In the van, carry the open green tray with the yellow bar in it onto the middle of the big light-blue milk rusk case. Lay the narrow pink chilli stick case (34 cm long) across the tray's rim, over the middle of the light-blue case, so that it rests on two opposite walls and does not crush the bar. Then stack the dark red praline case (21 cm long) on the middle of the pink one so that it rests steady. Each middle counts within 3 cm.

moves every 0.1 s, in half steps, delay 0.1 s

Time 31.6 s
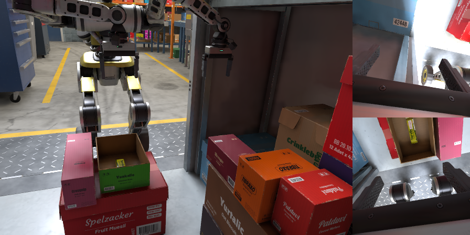C522 R449555481500600500405500468110e377492474 L547560530500600500405500468110e486469518

hold
R489500494
R472502485498500500500
R452504473
R436508462496500499500
R423516453496500499500
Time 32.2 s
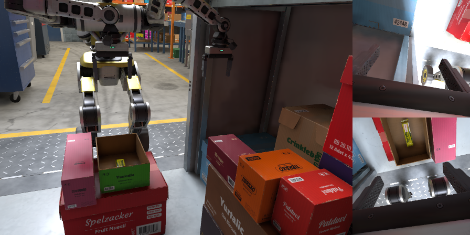C522 R441555477501600499405500468110e372492473 L547560530500600500405500468110e486469518

R418524448496500499500
R416536446496500499500
R419544442494500499500
R425552443494500499500
R431560444494500499500e444520514
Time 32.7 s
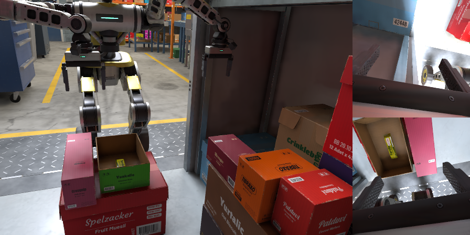C522 R418566461502600494405500468110e346498475 L547560530500600500405500468110e486469518

R440562450496500499500
R452560454496500499500
R464550465496500499500
R474538475
R486522485498500500500
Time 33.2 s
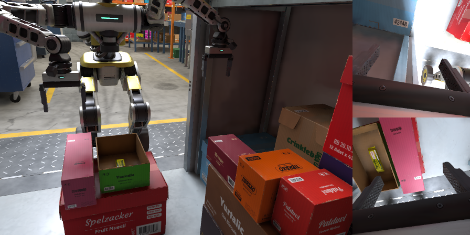C522 R406580451503600491405500468110e339504478 L547560530500600500405500468110e486469518

R495510495
hold
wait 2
L502500500
L511500498503502496500
L527500497506506491500
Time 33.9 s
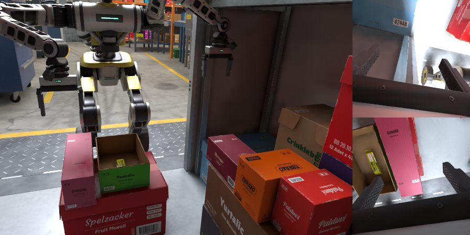C522 R405581450503599490405500468110e338504478 L548560530500600500405500468110e486470517

L546500492509510485500
L563498487514512480500
L577496480517518475500e508532487
L589490472518522469500e508534487
L599488459519526463500e509544485
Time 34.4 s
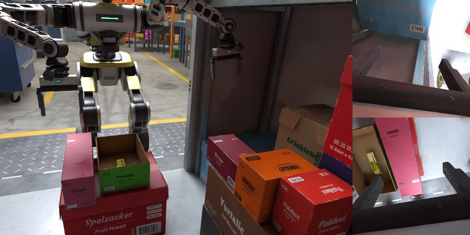C522 R405581450503599490405500468110e338504478 L563559526519598511404521481110e487477514

L604486444522530459500e507552485
L601482425522534457500
L595480406521540455500
L580486385521546455500e504568489
L563492367518550457500
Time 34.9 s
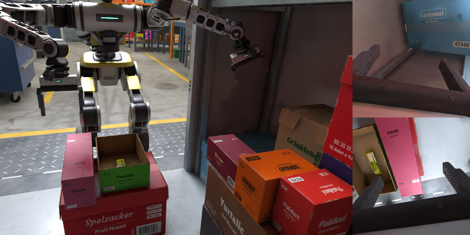C522 R405581450503599490405500468110e338504478 L589555506558580516419556517110e489494511

L541500353514554460500
L515512342513556464500
L489524337510558467500e502566500
L464538341509558473500e497560506
L444548351506558479500e495558507
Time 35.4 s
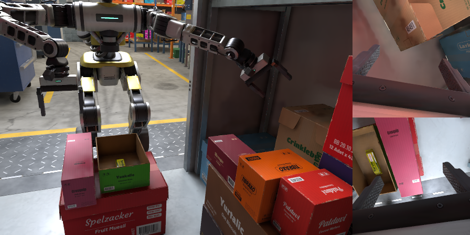C522 R405581450503599490405500468110e338504478 L594558466582555488460572556110e490512511

L429558365505554483500e498556510
L420560383502550488500
L418558403501544492500
R500500500 L422552425501538494500
L435544445502530498500
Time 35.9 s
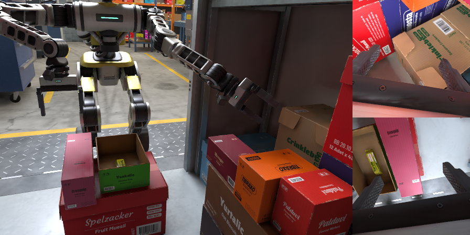C522 R405581450503599490405500468110e338504478 L576571437577547456495573569110e489523513

L452532463500520500500
L473518479500512500500
L489508492
hold
hold
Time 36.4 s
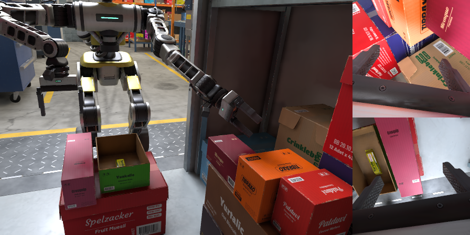C522 R405581450503599490405500468110e338504478 L565579428569546444508572569110e489528514

hold
hold
L502498500500500498500
L504494499501502494500
L509490498502506490500
L513482496505510485500
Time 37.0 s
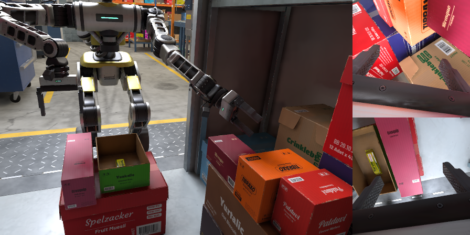C522 R405581450503599490405500468110e338504478 L566578428569545443510571569110e489528514

L517476495506512479500
L520470493507516473500
L518464491510520469500
L516456489513524464500
L513452484514526460500
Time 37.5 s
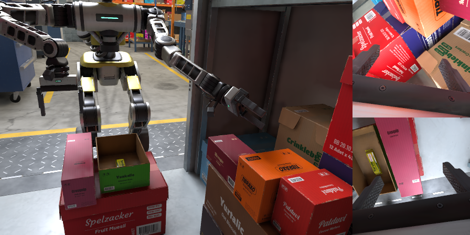C522 R405581450503599490405500468110e338504478 L571568426569531434541558570110e490529515

L508448481515528454500
L496446477517532450500
L485446473520536447500e501510504
L473446471523540443500e501510504
L459450468523542441500e501516508
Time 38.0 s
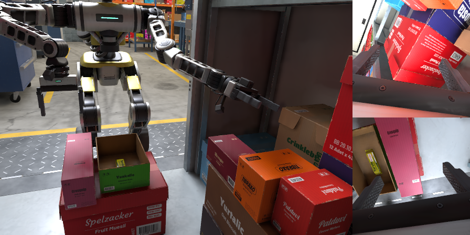C522 R405581450503599490405500468110e338504478 L569554419556513418580518557110e491533517

L445460465527544440500e502520511
L431468465528546436500
L417480466530550434500
L404496470531554432500e502518513
L395510476533554433500e503524515
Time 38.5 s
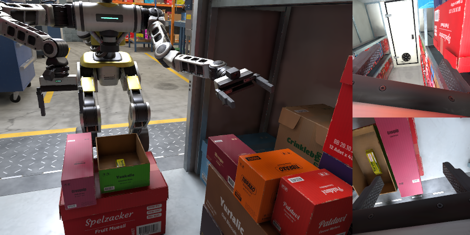C522 R405581450503599490405500468110e338504478 L552547411526513404590460519110e491537519

L385528485534556435500e503524515
L379540494534558435500e501522514
L377556506534560435500e499522514
L377570518536562438500e499520514
L380578531537562442500e499520514
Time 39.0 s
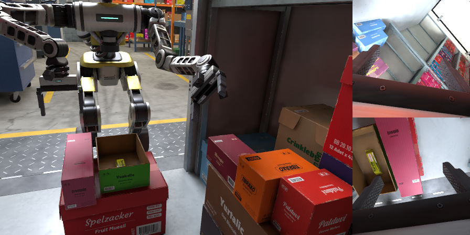C522 R405581450503599490405500468110e338504478 L517560410487543411537418455110e491544523

L388586542537562444500e499520514
L396592554536562448500e499520514
L407592564535560452500e499520516
L417590572535558456500e499518516
L429588578534556458500e499516514
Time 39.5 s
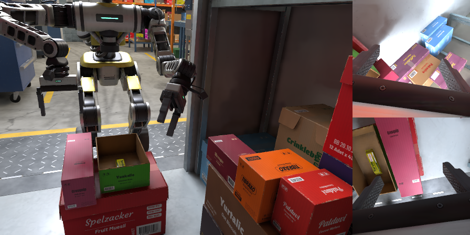C522 R405581450503599490405500468110e338504478 L490584426475578443466438430110e491550528

L438582582534554461500e497516514
L448576582533550465500e497516514
L458568582532546469500e498514512
L467560579529542473500e498512512
L472550572527538476500e498512512
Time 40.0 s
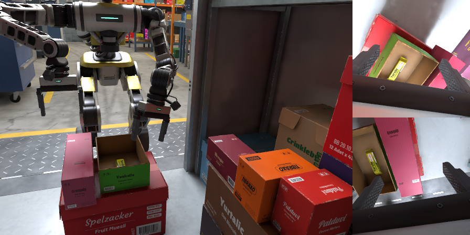C522 R405581450503599490405500468110e338504478 L477604448485597479421476444110e490554532

L480542565524534480500e498510510
L485534558521530484500e499508508
L489528549517524487500e499508508
L493522539514518490500e499506506
L495516528511512494500e499504504
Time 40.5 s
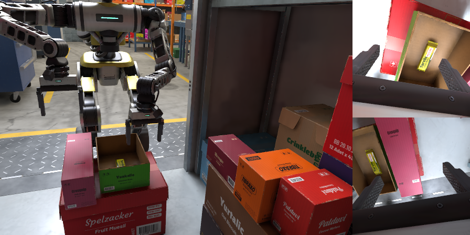C522 R405581450503599490405500468110e338504478 L473612462497600497407496462110e490557534

L497508516507508495500
L499504508
hold
hold
L502518498500500500460
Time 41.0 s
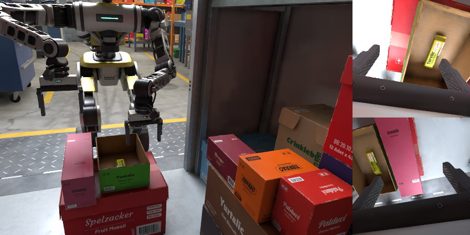C522 R405581450503599490405500468110e338504478 L473614465500600502406500467110e490557534

L502536498502500500460
L502550500502500500460
L500554500500500500460
L498556502
L500552502
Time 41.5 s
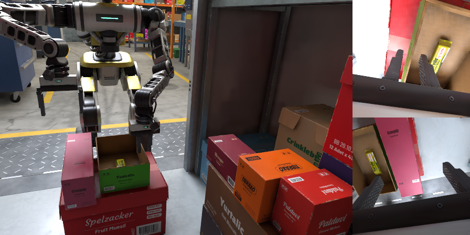C522 R405581450503599490405500468110e338504478 L473625465500600503406501467030e487557534

L500542500
L500532500
L500520500
L500512500
hold
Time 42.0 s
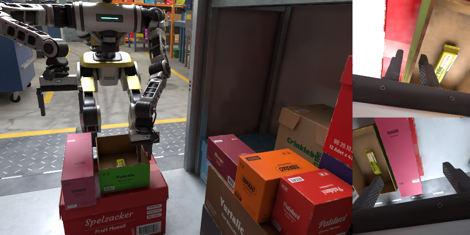C522 R405581450503599490405500468110e338504478 L473634465500600503406500467030e483557532

hold
L500500500500500500470
hold
hold
hold
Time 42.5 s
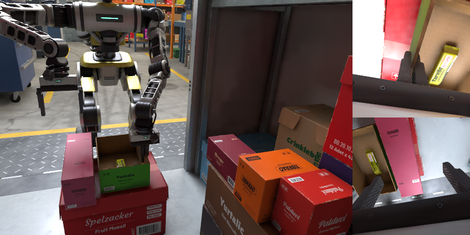C522 R405581450503599490405500468110e338504478 L473635465499600502406500467003e483557532

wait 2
L500484500
L500464500500500500500
L500444500
L500432500
L500434500
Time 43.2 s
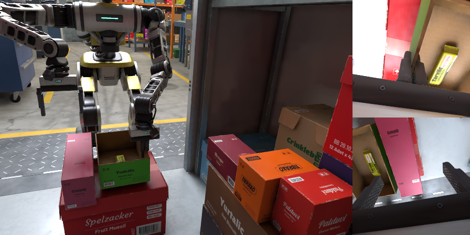C522 R405581450503599490405500468110e338504478 L473626465500600502406501467003e487558534

L498446500
L498470500
hold
hold
L500500500
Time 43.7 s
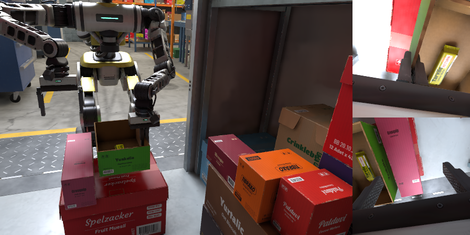C522 R405581450503599490405500468110e338504478 L473617465500600502406501467003e489558534

hold
L502500500500500502500
L507496495
L514488488
L526476482
L541468477500502500500e503482484
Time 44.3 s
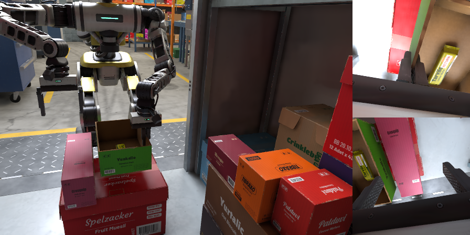C522 R405581450503599490405500468110e338504478 L476614463499600502406500467003e490556533

L554460471e500478480
L563452469500502500500e503472474
L575444469e507468473
L588438474e511462472
L598432477e517456473
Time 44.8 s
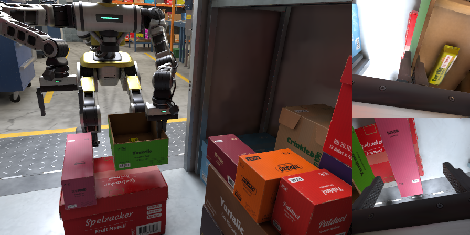C522 R405581450503599490405500468110e338504478 L495601455499600502405500469003e491548526

L606428487e523452474
L614428497e528450479
L620430510500498500500e532452483
L620434522500496500500e534456490
L619440536500494500500e535464498
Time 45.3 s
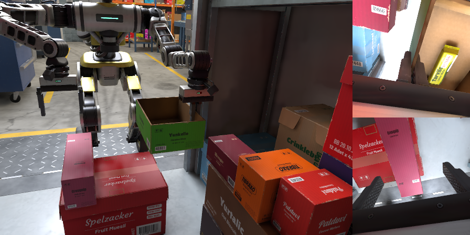C522 R405581450503599490405500468110e338504478 L525582456499600502405500468003e499535521

L615448548500494500500e534472504
L607458560500494500500e531486510
L597466569500494500500e524496511
L586476575500494500500e516504511
L571486578e508510510
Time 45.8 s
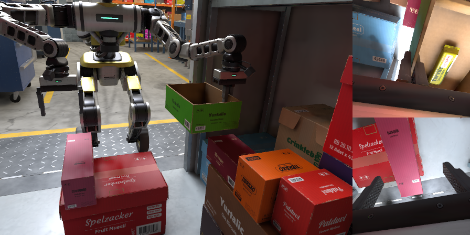C522 R405581450503599490405500468110e338504478 L551572470499600502407499464003e505532522

L558496580502496498500e502516511
L547504576502496498500e497518508
L534506569e491518504
L523510563e487516502
L514512554e486512499
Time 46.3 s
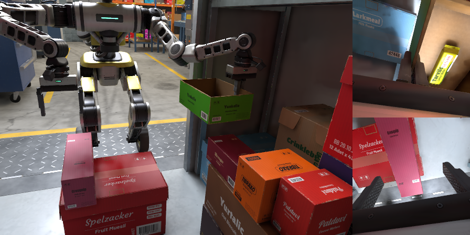C522 R405581450503599490405500468110e338504478 L565572491499600502408500461003e505536524

L508510542e486508497
L504508531e490506498
L501506518e494504499
L501502508
hold
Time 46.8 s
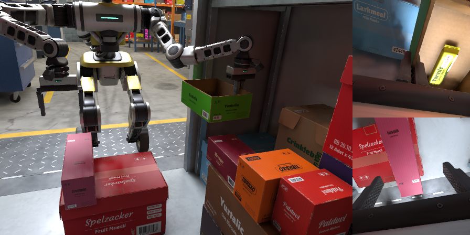C522 R405581450503599490405500468110e338504478 L566575498499600502408500461003e502538524

L500498500500500502500
hold
hold
L503502505500496500500
L506508513500488500500
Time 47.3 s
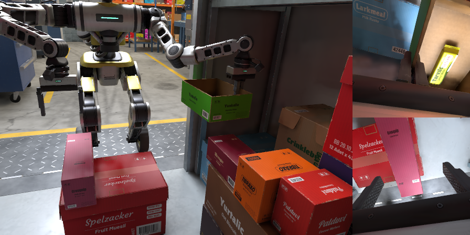C522 R405581450503599490405500468110e338504478 L566575498499600502408500461003e503538524

L508512522500480500500
L507510526500474502500
L507510530500468502500
L506512534500464500500
L506512534502462500500
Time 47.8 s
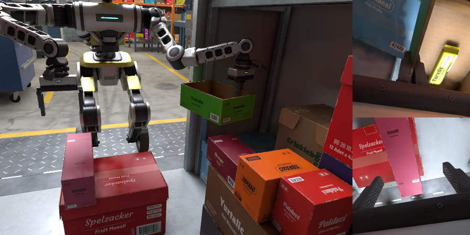C522 R405581450503599490405500468110e338504478 L568578506499600502421500438003e503541526

L504512533502462502500
L504512533500462502500
L502512533500462500500
L500510531500462500500e489498492
L498510530500462500500e486490485
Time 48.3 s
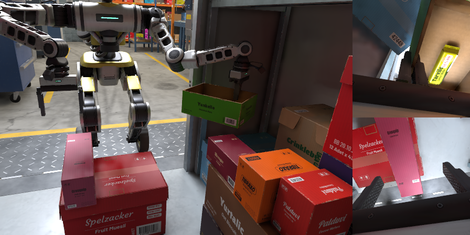C522 R405581450503599490405500468110e338504478 L570581515498600501449500414003e501542526

L497508528500462502500e490492490
L497510528500462502500
L497510526500462500500
L495510526500462500500
L494510523500462502500
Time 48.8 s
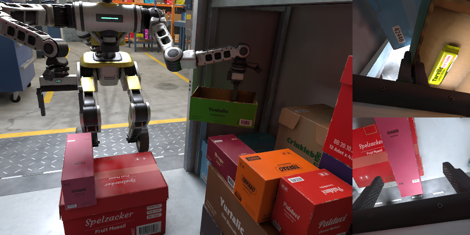C522 R405581450503599490405500468110e338504478 L569584522498600500482500402003e499542525

L492510521500462502500
L492508521500462500500
L492508519500462500500
L491510517500462500500
L489510514500462500500
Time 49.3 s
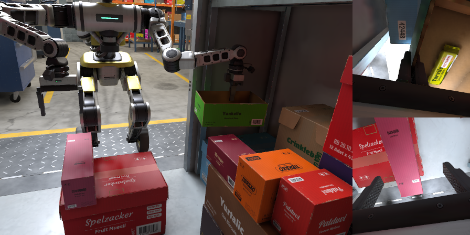C522 R405581450503599490405500468110e338504478 L567587527498600500515500401003e497543525

L490510512500462500500
L492508511498462500500
L490508508498462502500
L491508506500462502500
L491510506500462500500
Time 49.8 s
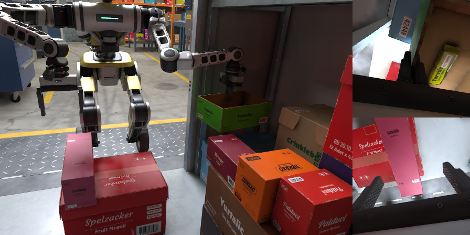C522 R405581450503599490405500468110e338504478 L564590530497600499552500415003e494543523

L491510504498462500500
L491508502498462500500
L492508499500462500500
L492510497500462500500
L494510497500462500500
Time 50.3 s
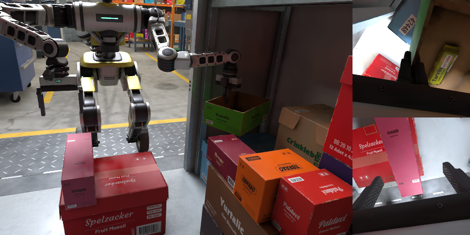C522 R405581450503599490405500468110e338504478 L562593531498600498579500439003e491542522

L495508495498462500500
L495510493498462500500
L498510491500462500500
L498510491500462500500
L500510490500462498500
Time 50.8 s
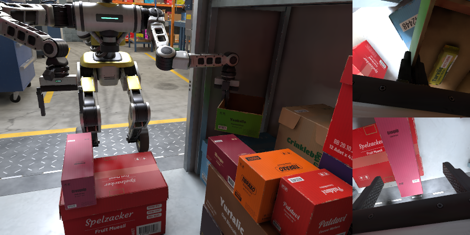C522 R405581450503599490405500468110e338504478 L561595529499600498596500471003e490540520

L500510488498462498500
L503510486498462500500
L505508487498462500500
L507508485500462500500
L507510485500462500500
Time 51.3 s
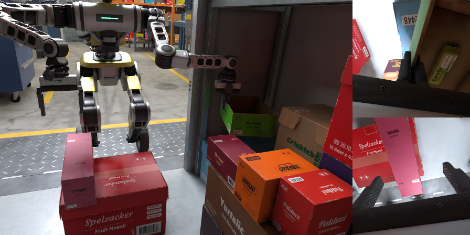C522 R405581450503599490405500468110e338504478 L561598525500600498600500507003e490538519

L512516488500464498500
L522522492498466498500
L539540507498476500500
L556562525
L557576531
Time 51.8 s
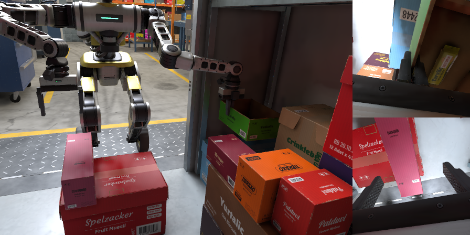C522 R405581450503599490405500468110e338504478 L570608526500600497595501531003e499540523

L546580525
L530576516
L515568509
L506556503
L502544500500500498500
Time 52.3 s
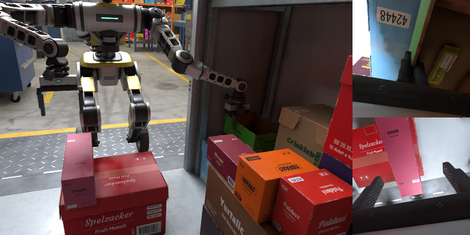C522 R405581450503599490405500468110e338504478 L577626530500600497595501531003e508546533

L502532500
L502524500
L500516500
L500512500
L502508500
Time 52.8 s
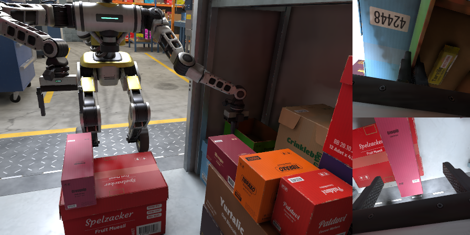C522 R405581450503599490405500468110e338504478 L577633530501600497595500531003e511549538

L502502500500500498527
L500500500500500500500
hold
hold
hold
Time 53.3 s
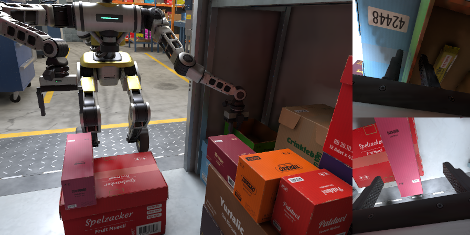C522 R405581450503599490405500468110e338504478 L577634530501600498595500531030e511549539

hold
R507520505498500498500
R516542511
R523564517496500499500
R527574517492500499500
R527580517492500497500
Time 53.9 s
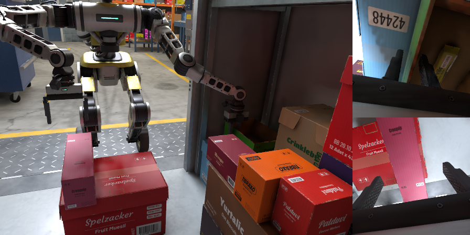C522 R409593453504599487405500468110e343511477 L577634530501600498595500531030e511549539

R523578517
R518562512
R511544506
R506522503
hold
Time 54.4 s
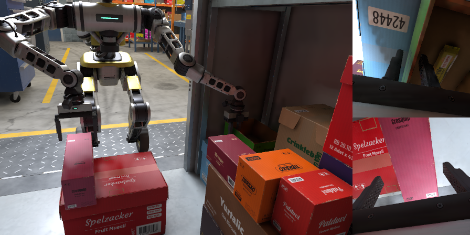C522 R414608456505599485405500468110e349519476 L577634530501600498595500531030e511549539

R500500500
hold
R498502500
R498514498
R497526493
R497532493
R499534492
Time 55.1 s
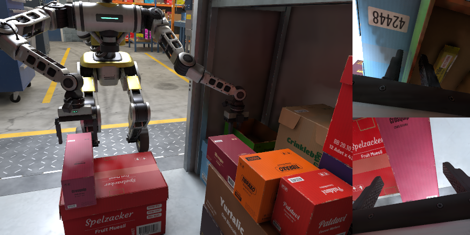C522 R413612455505599485405500468110e350521477 L577634530501600498595500531030e511549539

R501544492
R501554492
R503556492498498500500
R503552492
R503544492
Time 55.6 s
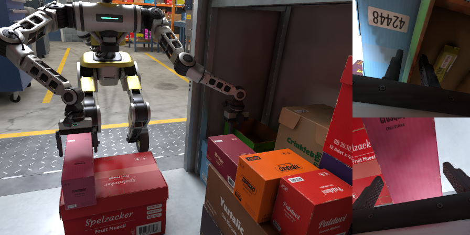C522 R414625453505599485406500467110e355529478 L577634530501600498595500531030e511549539

R501534494
R501520496
R500510498
R500504500
hold
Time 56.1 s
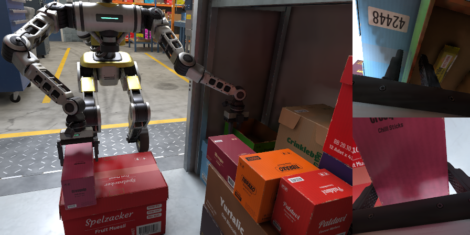C522 R414631452505599485406500467110e358532479 L577634530501600498595500531030e511549539

R500500500500500500493
hold
R500500500500500500493
hold
R500500500500500500493
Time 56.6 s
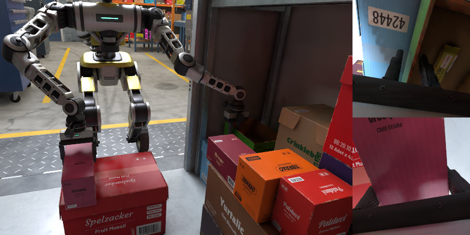C522 R414631452505599485406500467097e358532479 L577634530501600498595500531030e511549539

hold
hold
hold
R500488500
R500474500
R502452498
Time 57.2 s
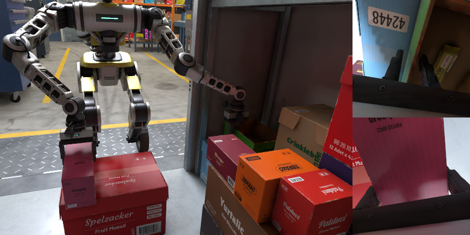C522 R414629452505599485406500467096e357531478 L577634530501600498595500531030e511549539

R502442498e484460489
R502440498
R500452500
R500472500
hold
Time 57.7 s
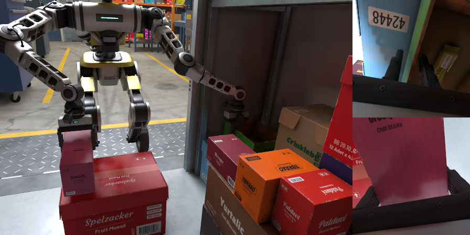C522 R414618452505599485406500467096e353523477 L577634530501600498595500531030e511549539

hold
hold
R522498504
R543500510
R566502516
R580506519
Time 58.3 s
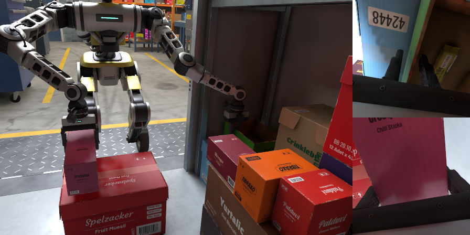C522 R420618453505599485406500467096e360525476 L577634530501600498595500531030e511549539

R597508524
R604512530
R608510532
R608506532
R608502534
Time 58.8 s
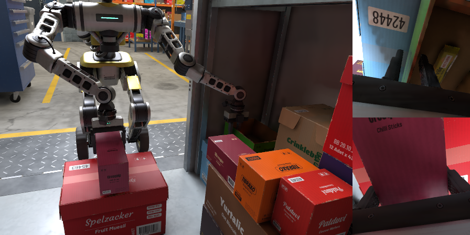C522 R447622460505599485406500467096e385532481 L577634530501600498595500531030e511549539

R605502538
R597498538
R583494538
R561498536
R539506534
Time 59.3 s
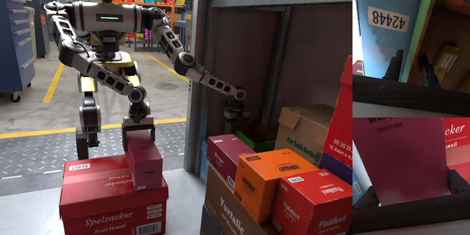C522 R472622470505599485406500467096e408536493 L577634530501600498595500531030e511549539

R519520520
R507528507500502500500 L500500500
R500526500500502500500
R500518500
R500510500
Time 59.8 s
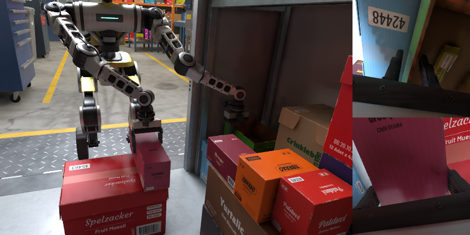C522 R475628473505599485405500468096e412539500 L577634530501600498595500531030e511549539

R500506500
R502502498
R500504498500500500514
hold
hold
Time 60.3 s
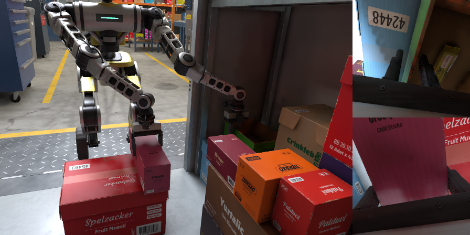C522 R476631473505599485405500468110e414541502 L577634530501600498595500531030e511549539

hold
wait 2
R499484504 L500482500
R499464506 L500462500
R497444506 L498440500
R492434509 L496430501500502500500
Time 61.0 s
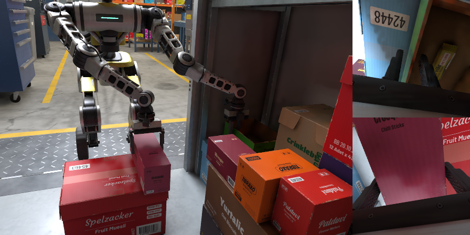C522 R475626474505599485405500468110e410537496 L577628530501600497595500531030e509547535

R476426508 L485428493500510500500
R457430504 L472434485500520500526
R430450493 L455446477500528500500
R409472485 L446458472498532500540
R398486481 L447470470498530502527
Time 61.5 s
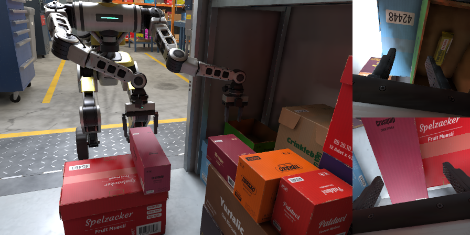C522 R464609474505599484405500468110e392526480 L570611526501600497599500516071e497543525

R395490483 L452476473498526502528
R395492483 L463484481500520500500
R398492481 L474490487500512500500e474492487
R408494483 L487496494500506500500
R421494485
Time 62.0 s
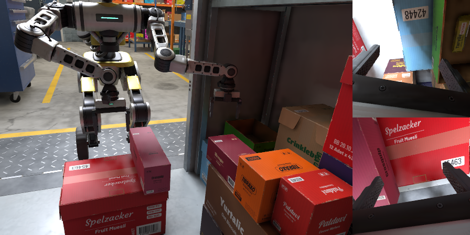C522 R436607470505599485405500468110e366520474 L559606521500600495600500497110e488542521

R441496489
R459498490
R479500494
R492500499
hold
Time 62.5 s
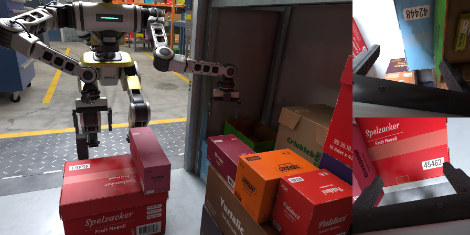C522 R424606467505599485405500468110e357518475 L559606521500600495600500496110e488542521

hold
hold
L501498494500504500500
L502494480498512500500
L501488462496524497500e496500499
L499482441495536495500e492504501
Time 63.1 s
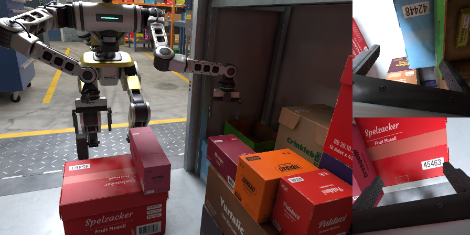C522 R424606467505599485405500468110e357518475 L560605517501600494599499487110e488542521

L495476420493548493500e490504500
L485472404491560492500e488504500
L472472389491572492500e486504499
L455472380493582493500e484504499
L435474378496588491500e482506499
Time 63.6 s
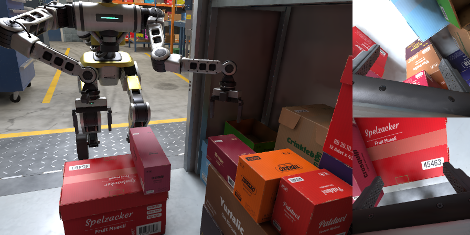C522 R424606467505599485405500468110e357518475 L554598490501599487575490434110e485543521

L416478381497594493500e478504500
L396486389499600496500e478504498
L382494403503602496500e478504500
L370504421504602499500e475504502
L365512440508600501500e475504502
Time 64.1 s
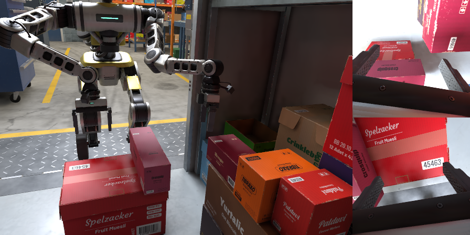C522 R424606467505599485405500468110e357518475 L525595463494599490492490401110e479544520

L367518461510596502500e477506502
L374524479511590504500e477506502
L385526497513582505500e479506502
L397528507515572505500e481504503
L412526514513562505500e484504501
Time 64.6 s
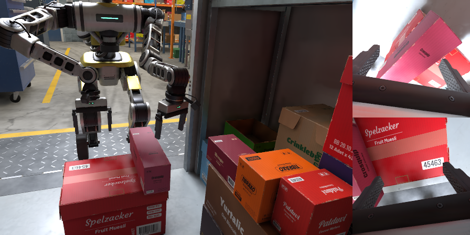C522 R424606467505599485405500468110e357518475 L492601458491599510422499437110e473545521

L432524518513552506500e487502502
L448518519511540506500e489502502
L463512515508528503500
L478508510506516503500
hold
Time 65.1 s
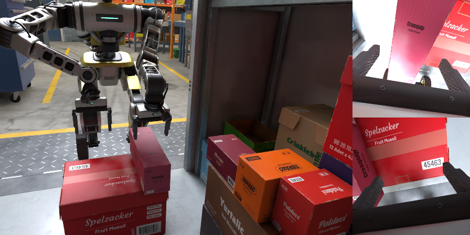C522 R424606467505599485405500468110e357518475 L479606463492597522406500467110e470545521

L500500500500502500500
hold
hold
hold
R500508500e500506500 L500508500e502508500
R500520500e500520500 L500522500e502522500
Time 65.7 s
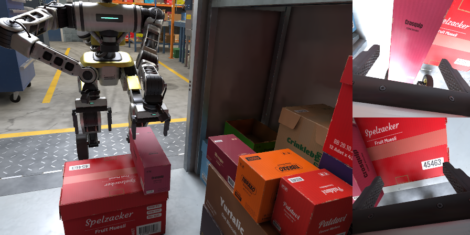C522 R424606467505599485405500468110e357518475 L479606463492597522405500468110e470545521

R500532500e500530500 L502532500e502532500
R500530500e500530500 L500530500e500530500
R500516500e500518500 L500518500e500518500
Le500506500
hold
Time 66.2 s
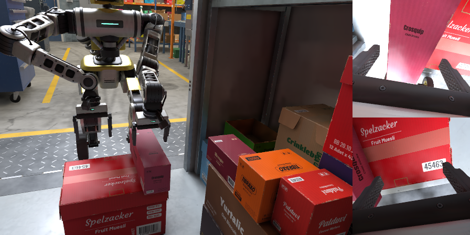C522 R424612467505599485405500468110e357524475 L479612463492597522405500468110e470552521

hold
R500502500 L499514504
L499530506
L498546510500502500500
L496554511
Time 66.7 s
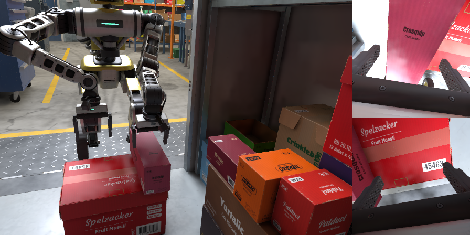C522 R424612467505599485405500468110e357525475 L479618464493597522405500468110e471553522

L495558513
L496554511
L496544509
L497532506
L499520504
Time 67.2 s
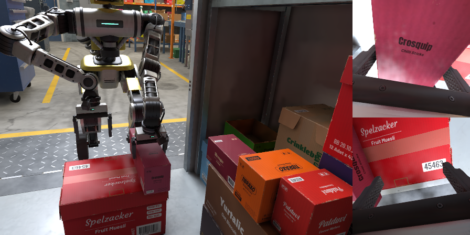C522 R424612467505599485405500468110e357525475 L478631467493597522405500468110e473553522

L500512502
hold
hold
hold
L500500500500500500493
hold
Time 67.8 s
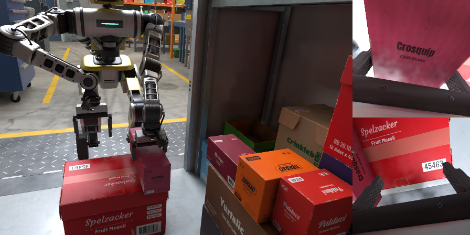C522 R424612467505599485405500468110e357525475 L478632467493597522405500468107e473552522

L500500500500500500493
hold
L500500500500500500493
hold
L500500500500500500493
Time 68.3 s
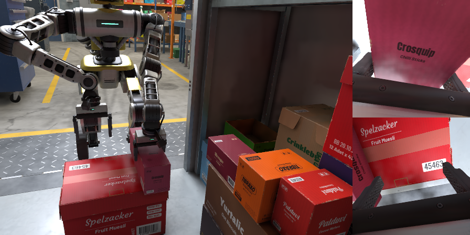C522 R424612467505599485405500468110e357525475 L478632467493597522405500468096e473552522

L500500500500500500504
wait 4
L500488500
L500472500
L498452500
L500438500
L500442498
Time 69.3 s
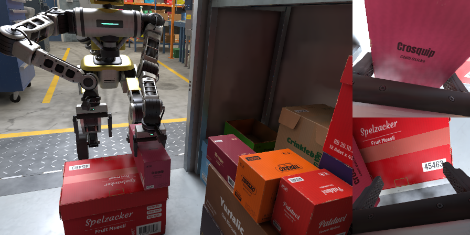C522 R424612467505599485405500468110e357525475 L477624468493597522405500468096e469557526

L500454498e500504502
L500474500
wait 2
L500496500
L504492499502500500500
L518482493502502500500
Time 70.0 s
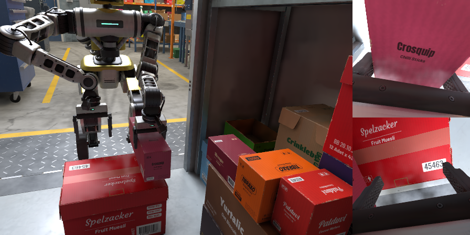C522 R424612467505599485405500468110e357525475 L478618467493597521405500468096e469558526

L539468487502504500500e516476481
L558452482502508500500e519462473
L571438479502510500500e528452469
L583426479500512500500e533444465
L591416482500514500500e532438469
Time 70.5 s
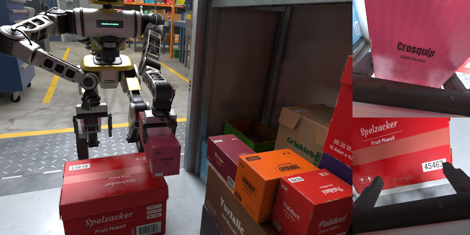C522 R424612467505599485405500468110e357525474 L489609464494597523404500474096e474551521

L592406489500516500500e532432471
L588400496500518500500e531434475
L579400502502520500500e522436480
L570404509502520498500e513440484
L555414512502520500500e504446489
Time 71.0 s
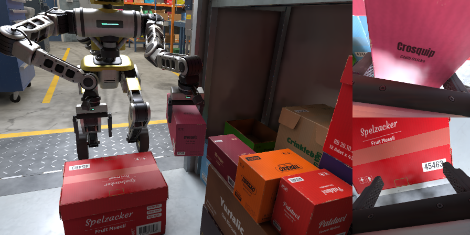C522 R424612467505599485405500468110e357525474 L514583461498597523400500492096e482531512

L543424512500520500500e499456492
L528444511500516500500e495468495
L517458509502512498500e494474497
L507476505e496484499
Le500492500
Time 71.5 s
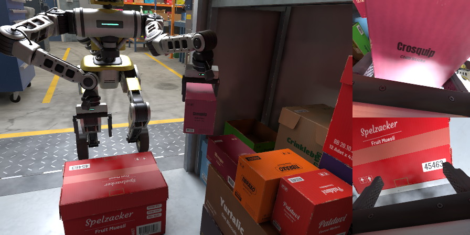C522 R424612467505599485405500468110e357525474 L523568464502597523400500508096e481523510

L502494500
hold
hold
L514500515500508500500
L531504530500516500500
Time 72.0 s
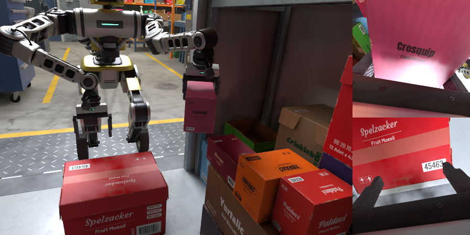C522 R424612467505599485405500468110e357525474 L523568464502597524400500507096e482523510

L549508544502522500500
L559510554502526498500
L572514564502530498500
L577518567502534500500
L581520570502534500500e523532517
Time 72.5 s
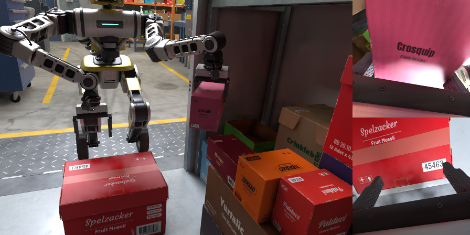C522 R424612467505599485405500468110e357525474 L539572478507597522405500532096e483534513

L581520570502534498500e527532519
L580520572502536498500e529532522
L580520572502536498500e534530523
L579522570502534500500e538528525
L579524568502534498500e544528528
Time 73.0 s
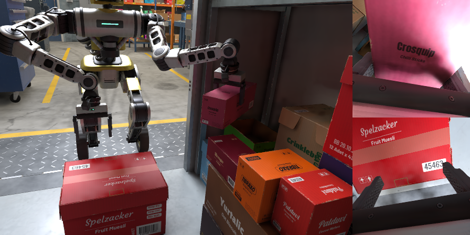C522 R424612467505599485405500468110e357525475 L561578496514597518422500562096e492542519

L579526568500536498500e545526531
L579528570500536498500e546524535
L577532569502536498500e548522537
L573536564502534498500e550520540
L567538557500532498500e545518541
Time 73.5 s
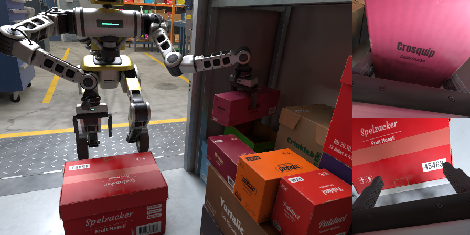C522 R424612467505599485405500468110e357525475 L580586513519597513444500583096e502548526

L556540549500528498500e538516538
L540542536502524498500e527514531
L526544523502518498500e518514526
L514538511e507512518
L504532503e502510511
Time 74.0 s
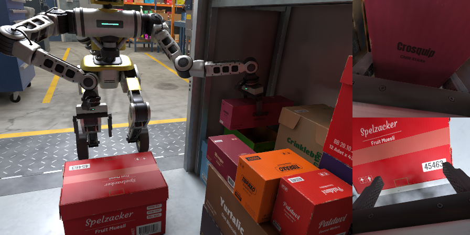C522 R424612467505599485405500468110e357525475 L594600525522597508468499595096e512552537

L498524498e497506506
L498518498e497504504
L500510500e500504502
L500504500e498504500
L500500500e498502500
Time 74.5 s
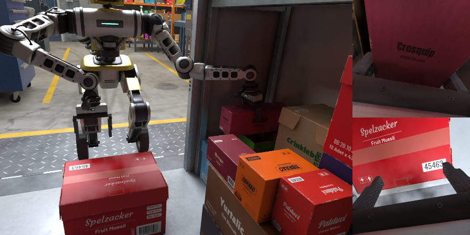C522 R424612467505599485405500468110e357525475 L594606525522597508467499595096e512553538

L500502500498502500514e498500500
hold
hold
hold
hold
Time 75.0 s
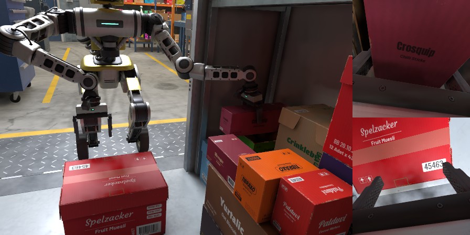C522 R424612467505599485405500468110e357525475 L594607525522597507468500595110e512553538

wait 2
L494480497
L491456496
L487432494
L481420492500498500500
L475426483499490506500
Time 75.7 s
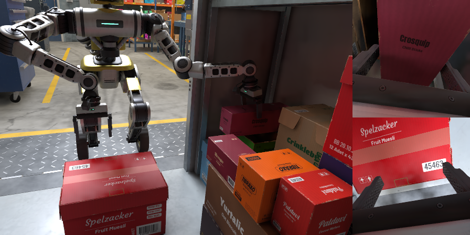C522 R424612467505599485405500468110e357525475 L592596524522597507468500595110e509552534

L473444471495480513500
L469466458493472517500
L469482449490468519500
L465494445488468518500
L468496443488468518500
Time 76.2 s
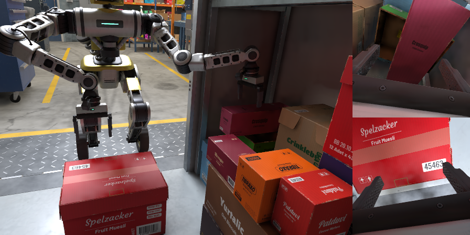C522 R424612467505599485405500468110e357525475 L584585514508600505448500585110e511542528

L468498441487468518500
L468498441485468516500
L468502441485468516500e493474482
L470502442485468516500
L471502440483466513500
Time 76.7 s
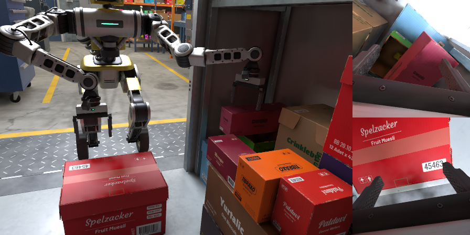C522 R424612467505599485405500468110e357525475 L576585500494600494427500568110e511536525

L471502440482466511500
L471504440482468511500
L472504442482468511500
L472504440480468509500
L474504440479468506500
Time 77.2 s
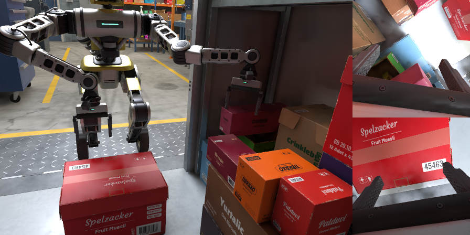C522 R424612467505599485405500468110e357525474 L568586484488596475410500543110e506534521

L474506440479468506500
L474508442481468505500
L474510442479468504500
L474510442479468502500
L476512443480468500500e448502486
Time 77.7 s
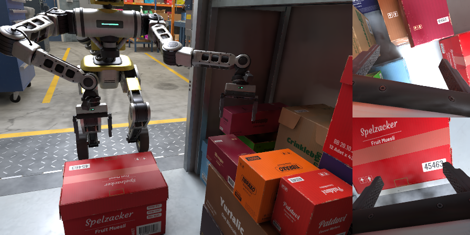C522 R424612467505599485405500468110e357525474 L560588466495588452401500511110e494535516

L476512445480468500500e447502488
L475514447478466498500e443506489
L475516449478468496500e445508492
L478518455482472497500
L482518464484474497500
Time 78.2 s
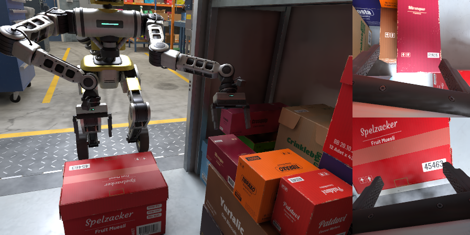C522 R424612467505599485405500468110e357525475 L553591452513576437402500481110e480536514

L486518475489480496500
L493516484492488497500
L497510493494494499500
L498502498498498500500
hold
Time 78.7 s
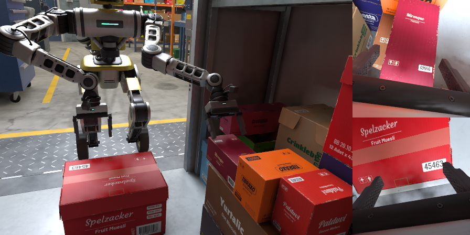C522 R424612467505599485405500468110e357525475 L551595447523571433405500468110e475538514

hold
hold
L500502498
L501504496
L501506494
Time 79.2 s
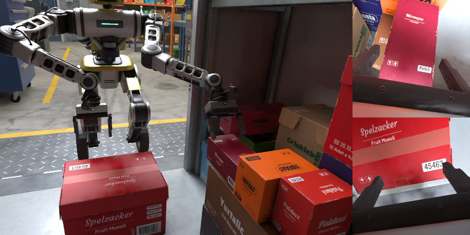C522 R424612467505599485405500468110e357525475 L551595446523571433405500468110e476538514

L501506494
L501506494
L501506494
L501508492
L503508492
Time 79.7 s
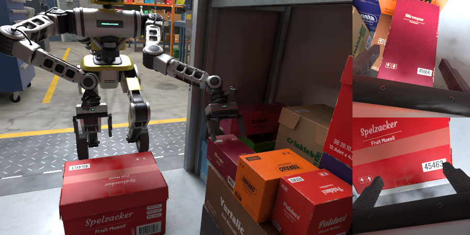C522 R424612467505599485405500468110e357525475 L551597445523571433405500468110e477539514

L503508492
L503508494
L501508494
L501508492
L501508492
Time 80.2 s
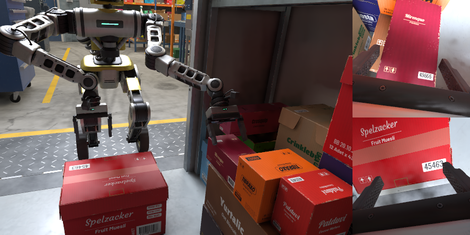C522 R424612467505599485405500468110e357525475 L552599443523571433405500468110e480540515

L503508494
L503508492
L503508492
L503508492
L503506492
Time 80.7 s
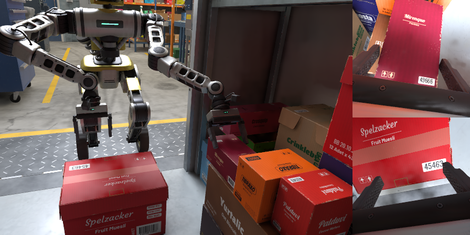C522 R424612467505599485405500468110e357525475 L552601441523571433405500468110e482540516

L501506492
L501508494
L503508494
L503508492
L501508492
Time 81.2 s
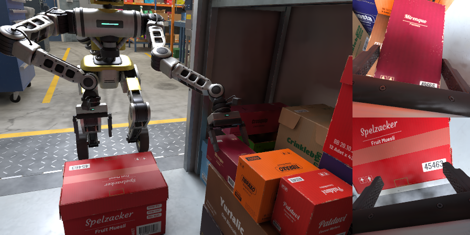C522 R424612467505599485405500468110e357525475 L553603439523571433405500468110e486541517

L501508492
L503506492
L503506492
L503508492
L503508492
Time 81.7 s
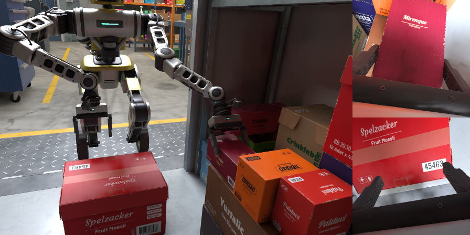C522 R424612467505599485405500468110e357525475 L554605437523571433405500468110e489541518

L501508494
L503506494
L503508492
L501508492
hold
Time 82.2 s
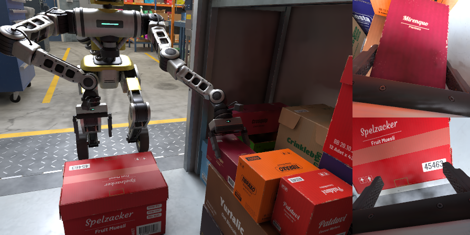C522 R424612467505599485405500468110e357525475 L554608435523571433405500468110e495542520

hold
hold
L500500500500500500493
hold
L500500500500500500493
hold
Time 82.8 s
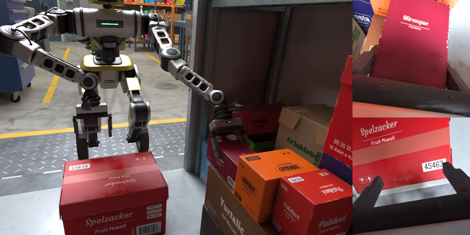C522 R424612467505599485405500468110e357525475 L554608435523571433405500468105e496542520

hold
hold
L500486500
L500472500
L501448496
L502434498
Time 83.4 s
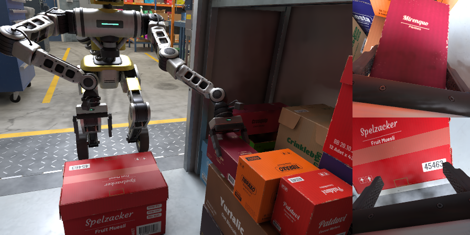C522 R424612467505599485405500468110e357525474 L554605435522571434405500468104e493541519

L500438500e469472478
L500452500e479476484
L500474498e491486492
hold
L500496500
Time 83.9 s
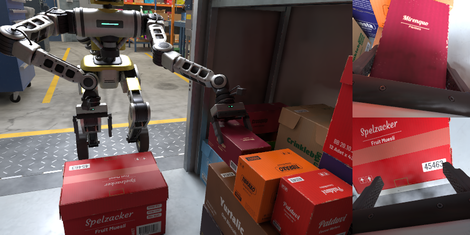C522 R424612467505599485405500468110e357525475 L554593435522571434405500468104e487535514

hold
hold
L505478507
L511456516
L521436528
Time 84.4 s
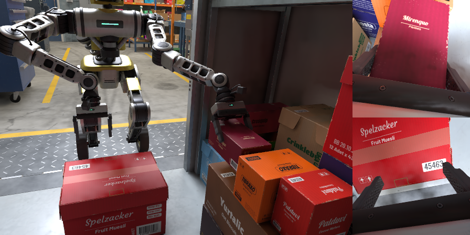C522 R424612467505599485405500468110e357525475 L555591436522571434405500468104e487535514

L525430539
L534424549498492498500
L536422556498482500500e480464486
L540428560498472500500
L539436562500466500500
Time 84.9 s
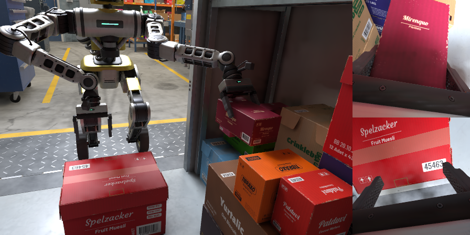C522 R424612467505599485405500468110e357525475 L564570449530571436410500457104e481526511

L539442564500462500500
L540444568500460498500
L541448573500460498500
L541454573498462500500
L543458577498462500500
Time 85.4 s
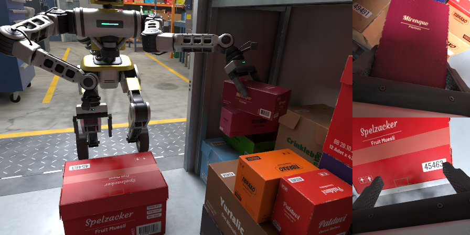C522 R424612467505599485405500468110e357525475 L574558466549571450428500430104e477522509

L540464579500462500500e500482498
L542468583500462498500e509480498
L541474585500462498500
L539484587500462500500
L539486585498462500500
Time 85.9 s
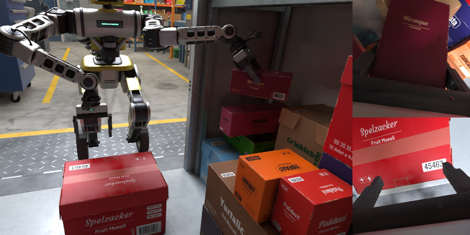C522 R424612467505599485405500468110e357525474 L586550490565571472460500408104e479518509

L539496587498462500500
L537506588500462498500
L533518585500462498500
L531526583500462500500
L529540576500462500500
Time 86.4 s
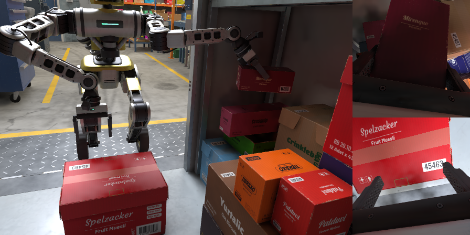C522 R424612467505599485405500468110e357525475 L596553511570571494492499400104e484520510

L526550568500462498500
L518558554500466500500e522532512
L513556541500470500500e520528512
L504552523500474500500e510532512
L501548514500478498500e508530512
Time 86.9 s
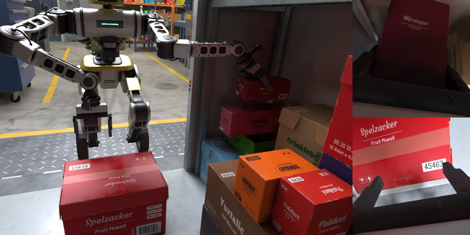C522 R424612467505599485405500468110e357525475 L601569526568571518526500403104e492530514

L499540506500486498500
L500532502500494500500
L498524500
L500518500
L498512500
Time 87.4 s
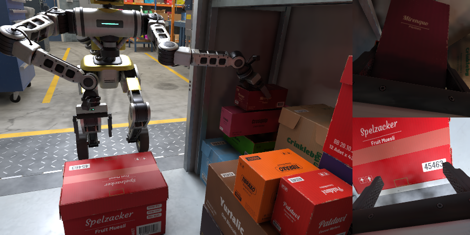C522 R424612467505599485405500468110e357525475 L601578527567571523532500405104e493535516

L498506500
L498502500
L500502498500500500510
L500502500500500500500
L500502500
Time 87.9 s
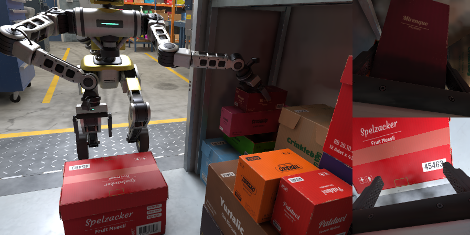C522 R424612467505599485405500468110e357524475 L602579527567571523533500405110e493536516

hold
hold
hold
L490492498
L481480494
L474470489
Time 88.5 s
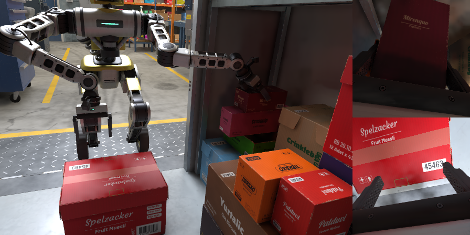C522 R424612467505599485405500468110e357525475 L599577526567571523532500405110e491535515

L468466488
L460456484
L452448483
L454438483e452466483
L462432487e462460485
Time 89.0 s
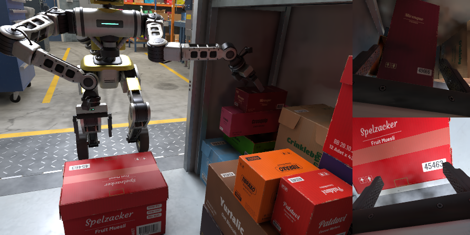C522 R424612467505599485405500468110e357525475 L590567523567571523532500405110e482531512

L477430492
L492436497
L502448500
L504464501
L502482500
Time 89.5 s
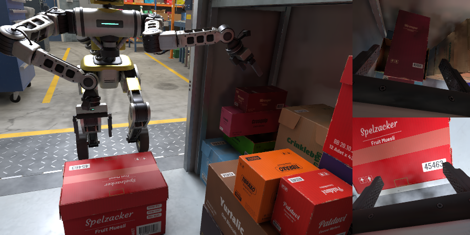C522 R424612467505599485405500468110e357525475 L586550522567571523532500405110e478521509

hold
hold
hold
hold
hold
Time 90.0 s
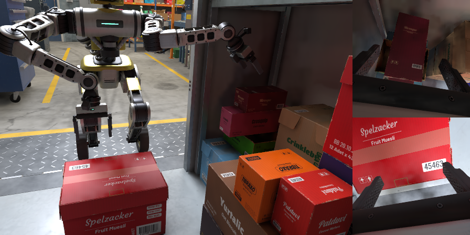C522 R424612467505599485405500468110e357525475 L586549522567571523533500405110e478521509

hold
hold
hold
hold
hold
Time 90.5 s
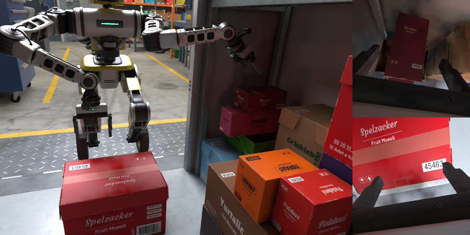C522 R424612467505599485405500468110e357525475 L586549522567571523533500405110e478521509

done
